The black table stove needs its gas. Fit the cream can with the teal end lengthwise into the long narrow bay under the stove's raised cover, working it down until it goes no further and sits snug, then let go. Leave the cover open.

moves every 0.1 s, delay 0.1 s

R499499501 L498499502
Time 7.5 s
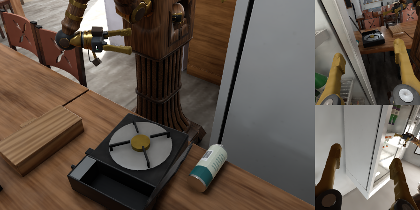C540 R474597458599507510491486599100e451530473 L581592542446506416416493554100e599565663

R504502496497501503500 L499499502
R514505488492504506494
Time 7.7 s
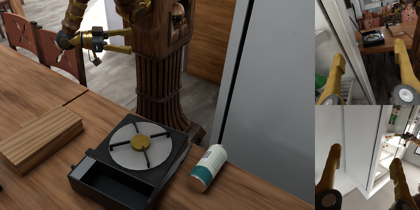C540 R474597457599507510491487599100e451530473 L581592542446506416416493554100e599565663

R528509477484506512500
R540513467477509518497
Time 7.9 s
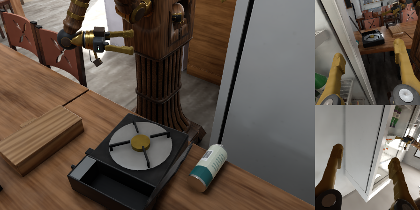C540 R478599454599512506494493600094e454528474 L581592542446507416416493553100e599565663

R548518460473509523500e564486515
R551521457471509526496e572490516
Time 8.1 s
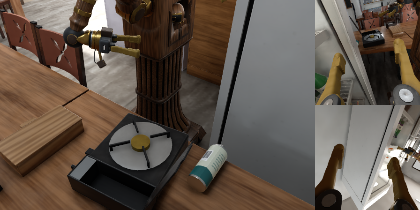C540 R484600450598521501498503600091e457527475 L581592542446507416416493553100e599565663

R551524456471508528500e578496517
R550526457472507529496e581502519
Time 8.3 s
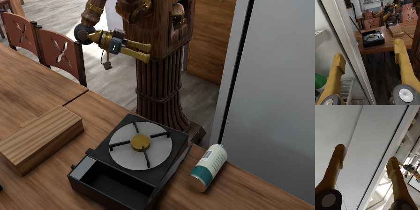C540 R492604443594534493501519598087e467525478 L581592542446507416416493553100e599565663

R549528458473505530500e585510520
R548530459474503531500e587518522
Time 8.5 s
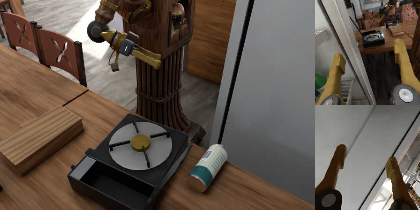C540 R501608436587546483500534594083e478524481 L581592542446507416416493553100e599565663

R547533460475502533500e588527524
R546535461476501534500e588537526
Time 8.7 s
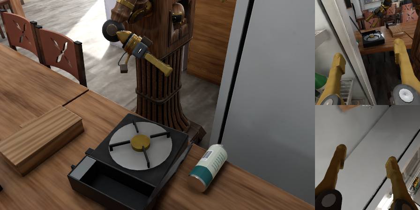C540 R510614428576560473492550586083e496527487 L581592542446507416416493553100e599565663

R545537462478499535500e585546526
R544538462479498536500e577551525
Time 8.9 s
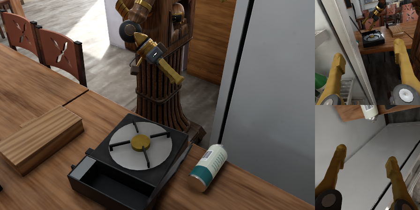C540 R518620422563569465482558580083e509532491 L581592542446507416416493553100e599565663

R543541464481496536500e560548519
R542543465483496537500e543542510
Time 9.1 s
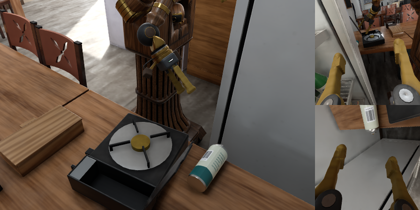C540 R523625417553574460472560574083e514535494 L581592542446507416416493553100e599565663

R540545467486495538500e530538498
R537546467488495539500e529546491
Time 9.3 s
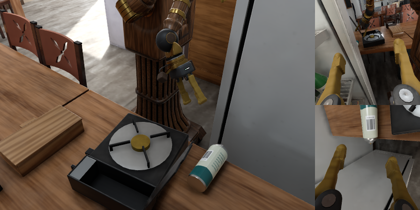C540 R530632411539580454458559568083e522541497 L581592543446507416416493553100e599565663

R536544467489494538500
R535543467490494537500e543588497
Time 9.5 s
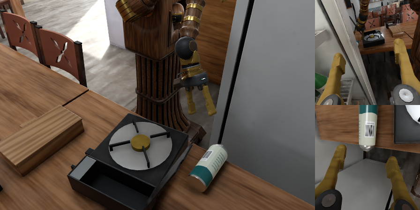C540 R536640406522584451443552564083e525546497 L581592542446507416416493553100e599565663

R531539473492494532500e539593499
R523532481495496525500e530589499
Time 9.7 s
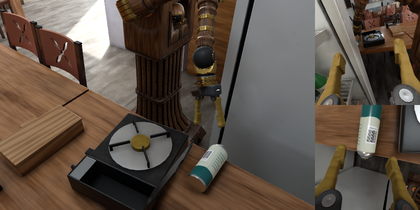C540 R542647401507585447432543559083e531556496 L581592542446507416416493553100e599565663

R514521490497497517500e518568497
R506511496e509546495
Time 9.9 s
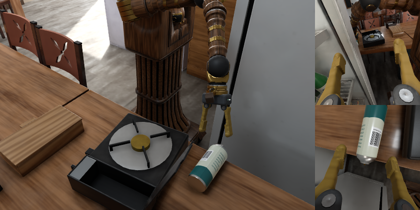C540 R546652397497584445425534557083e537568497 L581592542446507416416493553100e599565663

Re503527494
hold
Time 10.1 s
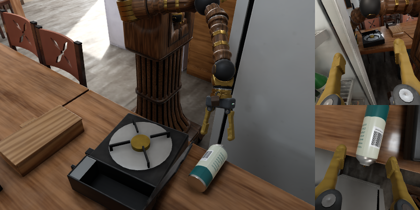C540 R547654397493583444423530555083e539575498 L581592542446507416416493553100e599565663

hold
hold
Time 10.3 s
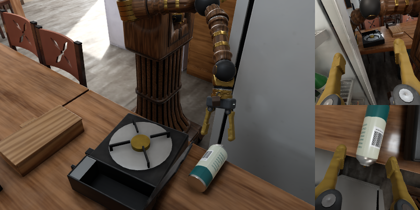C540 R547654397493583444422530555083e539576498 L581592542446506416416493554100e599565663

hold
hold
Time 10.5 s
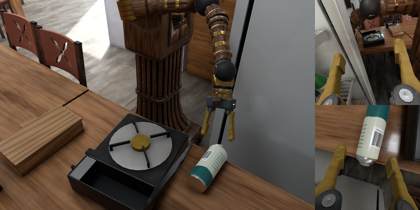C540 R547654397493583444422530555083e539576498 L581592542446506416416493554100e599565663

R497498501
R497497502
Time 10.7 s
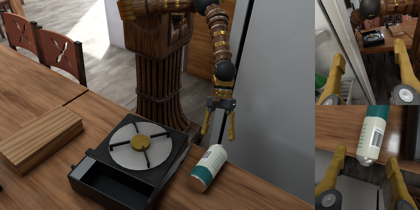C540 R547654397493583444422530555083e539576498 L581592542446506416416493554100e599565663

hold
hold
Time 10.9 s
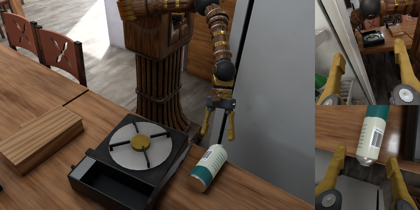C540 R547654397493583444422530555083e539575498 L581592542446507416416493554100e599565663

hold
R498500501
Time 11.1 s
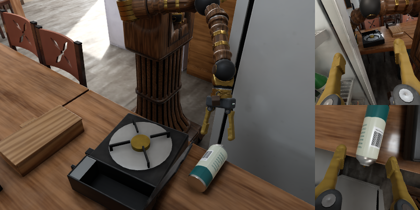C540 R547654397493583444422531555083e539575498 L581592542446507416416493554100e599565663

R497508498
R497519495
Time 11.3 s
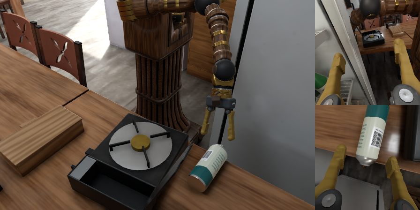C540 R547654397493583444422531555083e539575498 L581592542446507416416493554100e599565663

R497531491499501499500
R497538488
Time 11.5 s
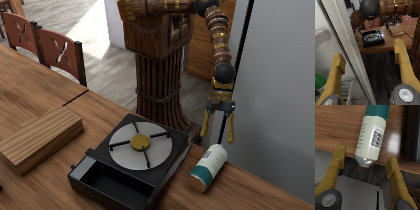C540 R547659395493583444423531555083e539579495 L581592542446507416416493553100e599565663

R496538487
R495532486
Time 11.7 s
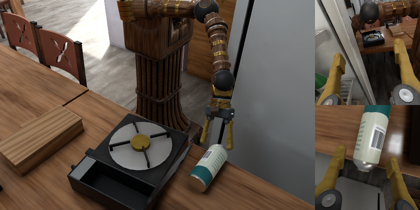C540 R547664394492582444423531556083e538581494 L581592542446507416416493553100e599565663

R495525487
R495519489500500500500
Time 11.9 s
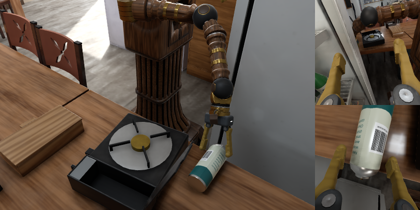C540 R547670390492582444423531556083e537588489 L581592542446507416416493553100e599565663

R496512493
hold
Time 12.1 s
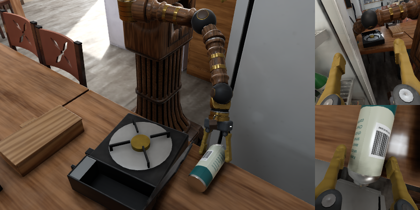C540 R546673389492582444423530556083e536591487 L581592542446507416416493553100e599565663

hold
R498498501500500499460
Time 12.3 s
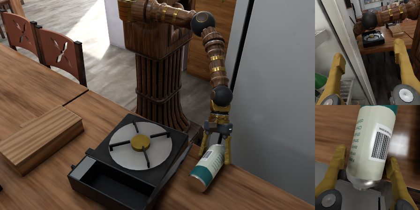C540 R546674388492582444423530556083e536591487 L581592542446507416416493553100e599565663

R498498502500500499460
R498498502500500499460
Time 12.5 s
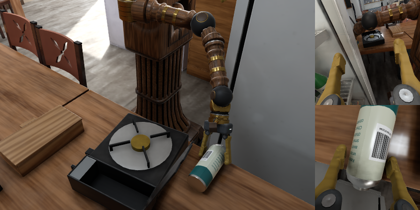C540 R546674388492582444423531556070e536591487 L581592542446506416416493554100e599565663

R497498502500500499460
R497497502500500499490
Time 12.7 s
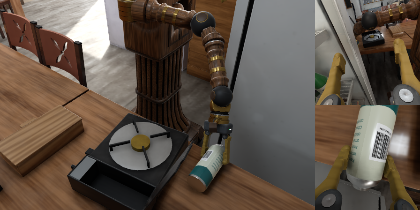C540 R546674388492582444423531556067e536591487 L581592542446507416416493554100e599565663

R497497502500500499490
R497497501500500500490
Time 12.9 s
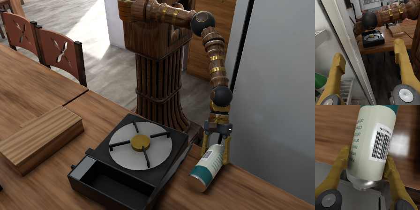C540 R546674388492582444423531556066e536591487 L581592542446507416416493554100e599565663

R498497501
hold
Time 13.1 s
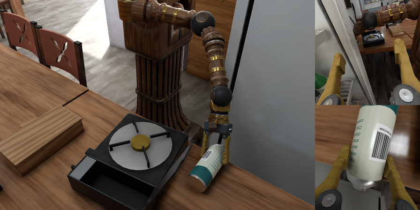C540 R546674388492582444423530556066e536591487 L581592542446507416416493554100e599565663

hold
hold
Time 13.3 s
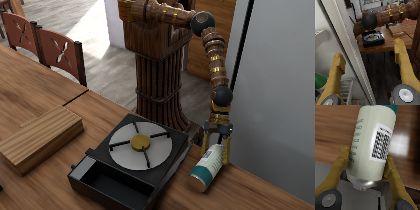C540 R546674388492583444423530556066e536592487 L581592542446507416416493554100e599565663

hold
hold
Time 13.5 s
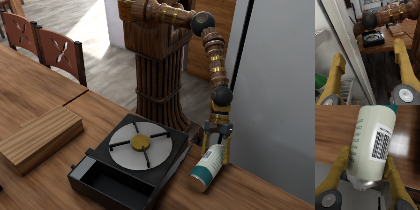C540 R547674388492583444423530556066e536592487 L581592542446507416416493554100e599565663

hold
hold
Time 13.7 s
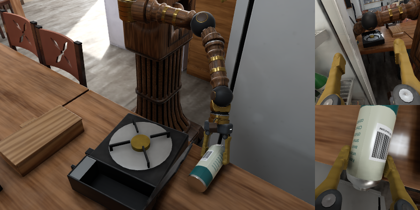C540 R547674388492582444423530556066e536592487 L581592542446507416416493554100e599565663

hold
hold
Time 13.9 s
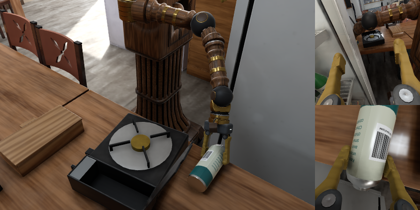C540 R547674388492582444423530556066e536592487 L581592542446507416416493554100e599565663

R495485503
R491473504500497501500
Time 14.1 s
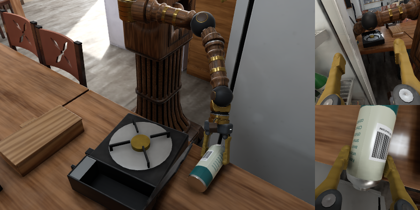C540 R546674388492583444423530556066e536591487 L581592542446507416416493554100e599565663

R485461505501492504500
R479456506502486508500
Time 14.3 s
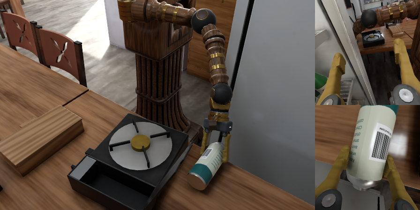C540 R545668389492583444421529554066e536585488 L581592542446506416416493554100e599565663

R474457507504482512500e495471498
R471459507504480513500e494474497
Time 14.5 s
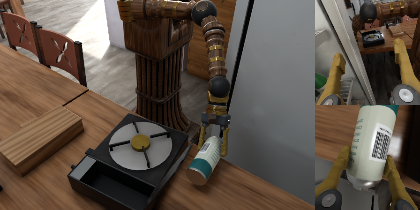C540 R542662389493583445415524547066e535577488 L581592542446506416416493554100e599565663

R468463507504480514500e492476495
R466465506504479514500
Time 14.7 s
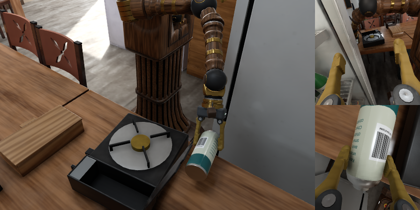C540 R538657390493584446410518539066e534574488 L581592542446506416416493554100e599565663

R464468506504479514500
R463469506504479514500
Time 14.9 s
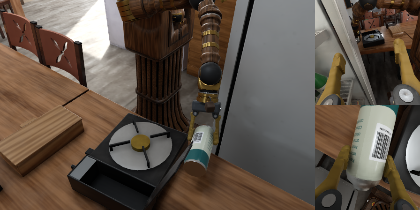C540 R533652391492584447405510529066e532567488 L581592542446506416416493554100e599565663

R462471505504480514500
R460472504504480514500
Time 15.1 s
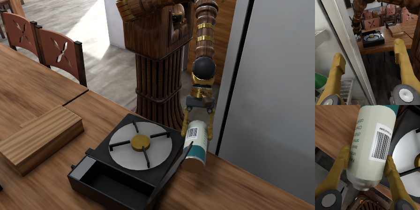C540 R526646392492585448401500514066e527557486 L581592542446506416416493554100e599565663

R459474503504480514500
R458475502504479514500
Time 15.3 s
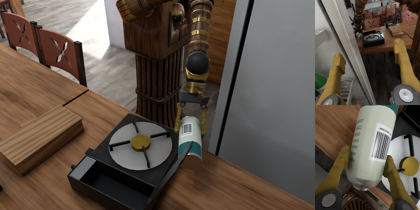C540 R520642392491586449400491503066e523551485 L581592542446506416416493554100e599565663

R458477501504479514500
R457478499504479514500
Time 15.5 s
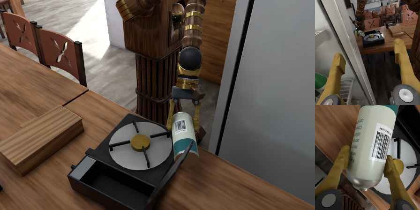C540 R515640392491586450401486494066e520549484 L581592542446506416416493554100e599565663

R456481498503480514500
R455482496503480514500
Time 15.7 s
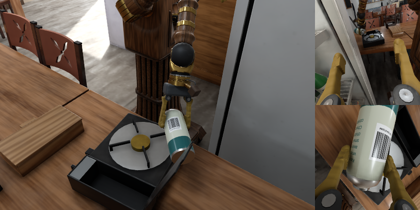C540 R509637392490586451404478482066e515544483 L581592542446506416416493554100e599565663

R455484494503480514500
R455485492504479514500
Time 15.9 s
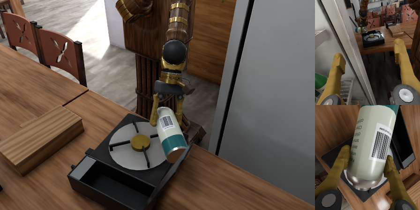C540 R500634390489587451410470468066e507539480 L581592542446506416416493554100e599565663

R455487489504479514500
R456489486503479514500
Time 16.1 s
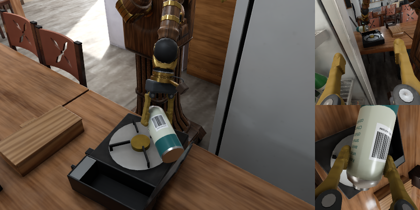C540 R493632388488587452418464456066e502537477 L581592542446506416416493554100e599565663

R457491483503480514500
R458493481503480514500
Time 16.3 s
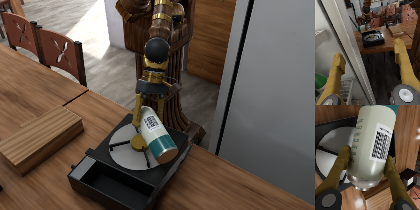C540 R487631386486587452426459446066e497536474 L581592542446506416416493554100e599565663

R460495478503480514500e485517475
R461497475503479514500e485521473
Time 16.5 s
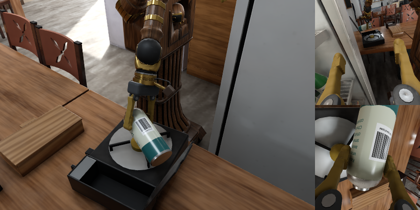C540 R482630383485587453434456440066e495536473 L581592542446507416416493554100e599565663

R463499472503479514500
R465501470503479514500
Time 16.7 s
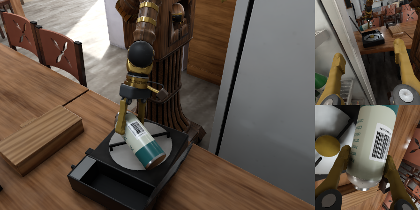C540 R476630379484587453445452431066e490537470 L581592542446507416416493554100e599565663

R467502469503479514500
R469503468503480514500
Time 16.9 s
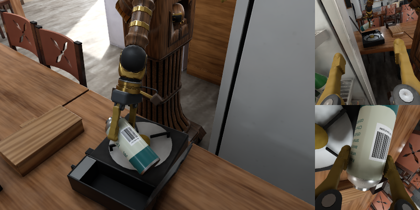C540 R471631373483587453457450424066e486540466 L581592542446507416416493554100e599565663

R471503467503480513500
R474504468503481512500
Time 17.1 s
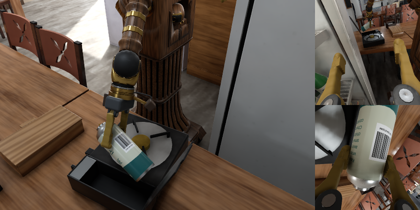C540 R466631368481586453470449419066e482543462 L581592542446507416416493553100e599565663

R479503473502484510500
R484501480501488508500
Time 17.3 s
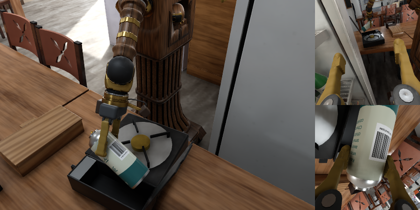C540 R462632362480586453483450415066e478547458 L581592542446507416416493553100e599565663

R491499489500493505500
R495498496
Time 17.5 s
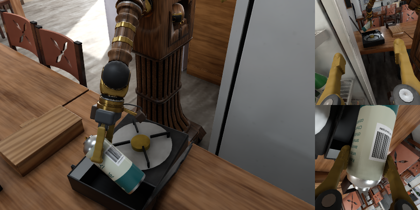C540 R460633359480585452491450414066e475551455 L581592542446507416416493553100e599565663

hold
hold
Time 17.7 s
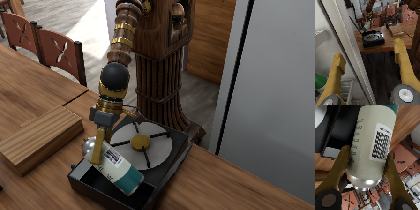C540 R460633358479585452493450414066e475552454 L581592542446507416416493553100e599565663

hold
R499498502500500499500
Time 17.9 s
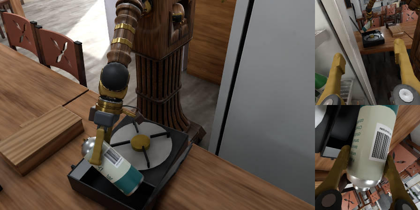C540 R460633358479585452493449414066e475552454 L581592542446507416416493554100e599565663

R499499502
R499506502500499499500
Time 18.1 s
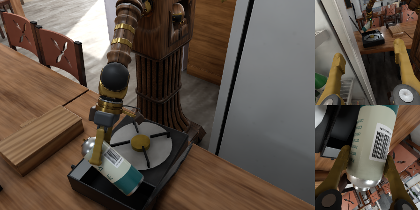C540 R460633358479585452493450414066e475552454 L581592542446507416416493554100e599565663

R499515502
R500524502
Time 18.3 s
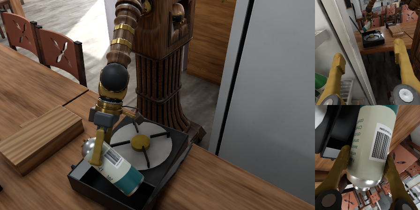C540 R460635358480585452493450414066e474553454 L581592542446507416416493554100e599565663

R501530502
R502532501
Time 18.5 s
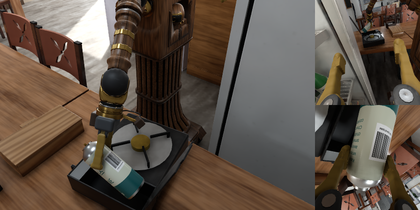C540 R460640358480585452493450414066e475556452 L581592542446507416416493554100e599565663

R502532501500500499500
R501528501
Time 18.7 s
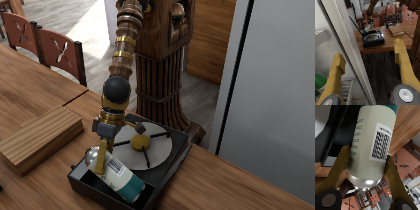C540 R460644358480585452493450414066e475557452 L581592542446507416416493553100e599565663

R501524501
R500518502
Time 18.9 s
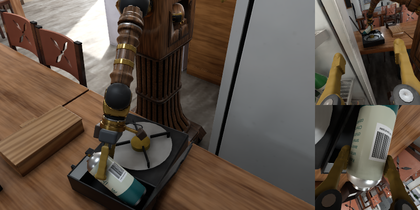C540 R461649357480586452493450414066e475561450 L581592542446507416416493553100e599565663

R500513502
R500507502
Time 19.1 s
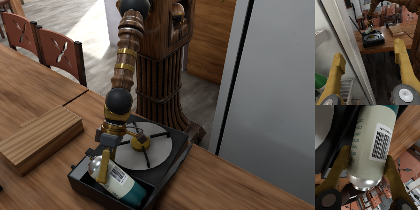C540 R461653357480586452493450414066e476564449 L581592542446507416416493553100e599565663

hold
hold
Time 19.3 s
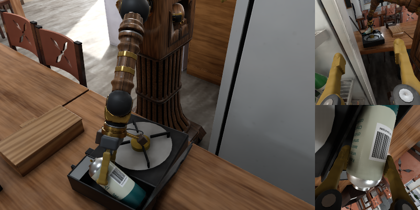C540 R461654357480586452493450414066e476565449 L581592542446507416416493553100e599565663

hold
R498498502500500500510
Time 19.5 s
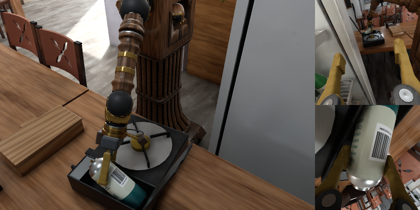C540 R461655357480586452493450414066e476565449 L581592542446507416416493554100e599565663

R498498502500500500506
hold
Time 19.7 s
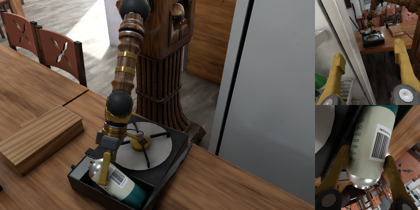C540 R461654357480585452493450414073e476565449 L581592542446507416416493554100e599565663

hold
hold
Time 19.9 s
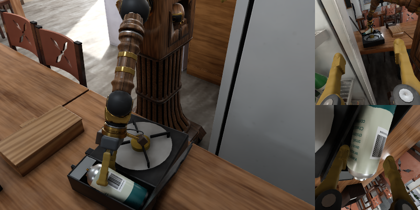C540 R461654357480586452493450414072e476565449 L581592542446507416416493554100e599565663

R500497504
R501494504
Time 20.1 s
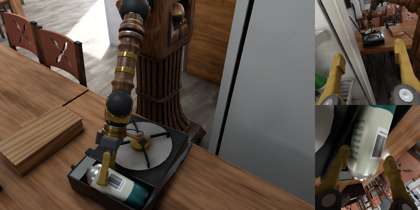C540 R461654357480586452493450414072e476565449 L581592542446507416416493554100e599565663

R502492505
R503490506
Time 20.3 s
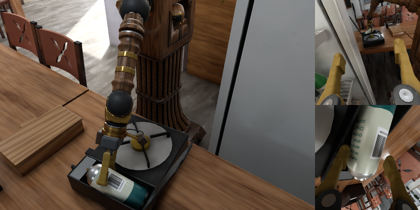C540 R461654357480585452493450414072e476565449 L581592542446507416416493554100e599565663

R503489506
R502490505
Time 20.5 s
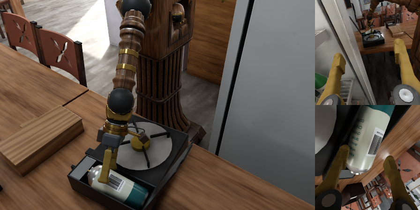C540 R462652358480586452493450414072e476563450 L581592543446506416416493554100e599565663

R501490506
R502488506
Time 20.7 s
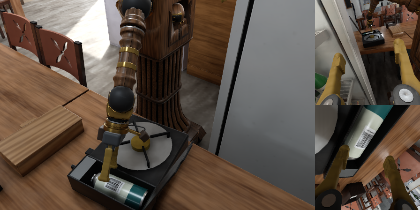C540 R463651358480586452493450414072e477562450 L581592542446507416416493554100e599565663

R501484509
R501478511500500500506
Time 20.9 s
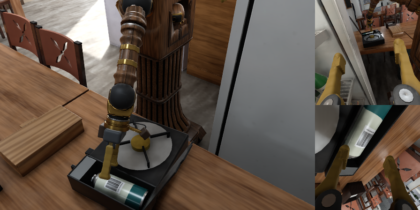C540 R463649360480586452493450414072e477560451 L581592542446506416416493554100e599565663

R500468516
R500458520500500500512
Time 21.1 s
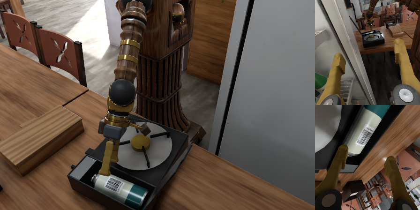C540 R463646361480586452493450414078e477558452 L581592542446507416416493554100e599565663

R499450524e514469520
R497446525500500500508e514468523
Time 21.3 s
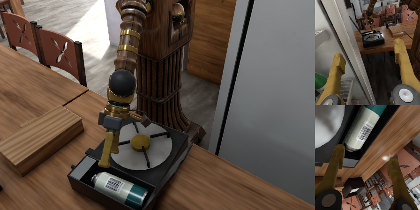C540 R464640364481586452493450414089e478552455 L581592542446506416416493554100e599565663

R496447525e512470523
R496451523500500500504
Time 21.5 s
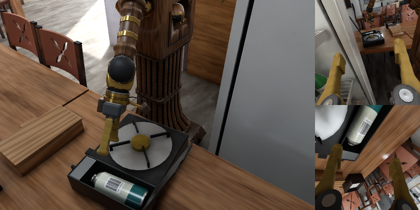C540 R464631368481585452493450414096e478545459 L581592542446506416416493554100e599565663

R496460519
R496470514
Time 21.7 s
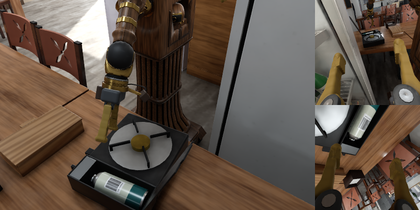C540 R463622372481585452493450414100e478536466 L581592542446506416416493554100e599565663

R497482509
hold
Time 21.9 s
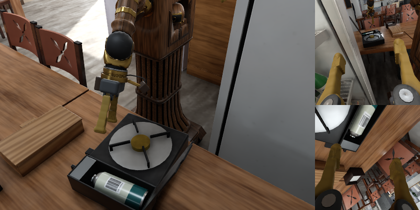C540 R463618374481585452493450414100e477534468 L581592543446506416416493554100e599565663

R498496502
hold
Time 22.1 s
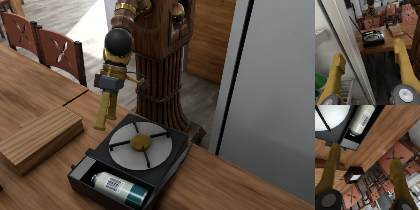C540 R463618374481586452493450414100e477533469 L581592542446507416416493554100e599565663

hold
hold
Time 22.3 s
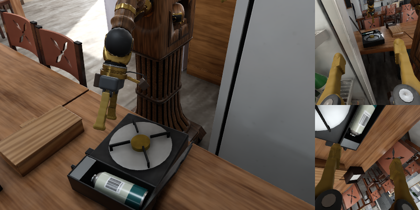C540 R463618374481586452493450414100e477533469 L581592542446507416416493554100e599565663

hold
hold
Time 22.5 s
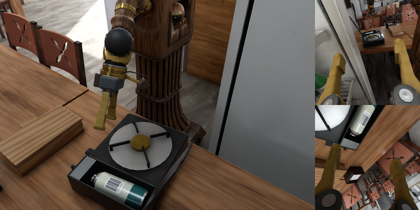C540 R463618374481586452493450414100e477533469 L581592542446507416416493554100e599565663

hold
hold
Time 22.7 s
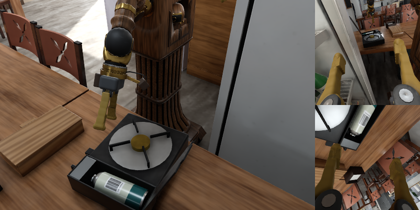C540 R463618374481586452493450414100e477533469 L581592542446507416416493554100e599565663

hold
hold
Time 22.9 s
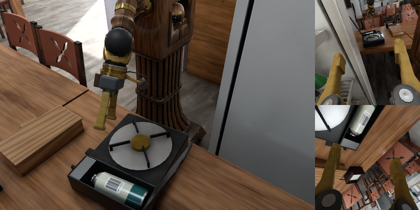C540 R463618374481586452493450414100e477533469 L581592542446507416416493554100e599565663

hold
hold
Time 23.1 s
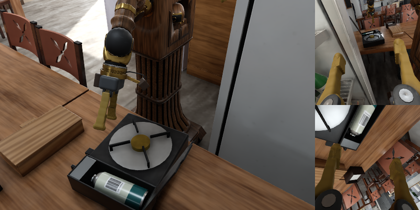C540 R463618374481586452493450414100e477533469 L581592542446507416416493554100e599565663

hold
hold
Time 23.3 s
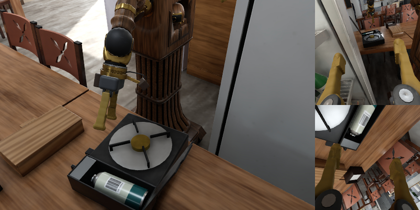C540 R463618374481586452493450414100e477533469 L581592542446507416416493554100e599565663

hold
hold
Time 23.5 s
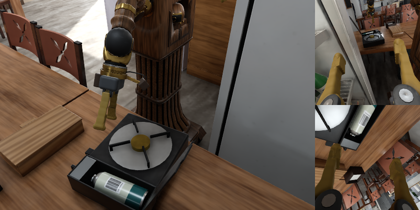C540 R463618374481586452493450414100e477533469 L581592542446507416416493554100e599565663

done
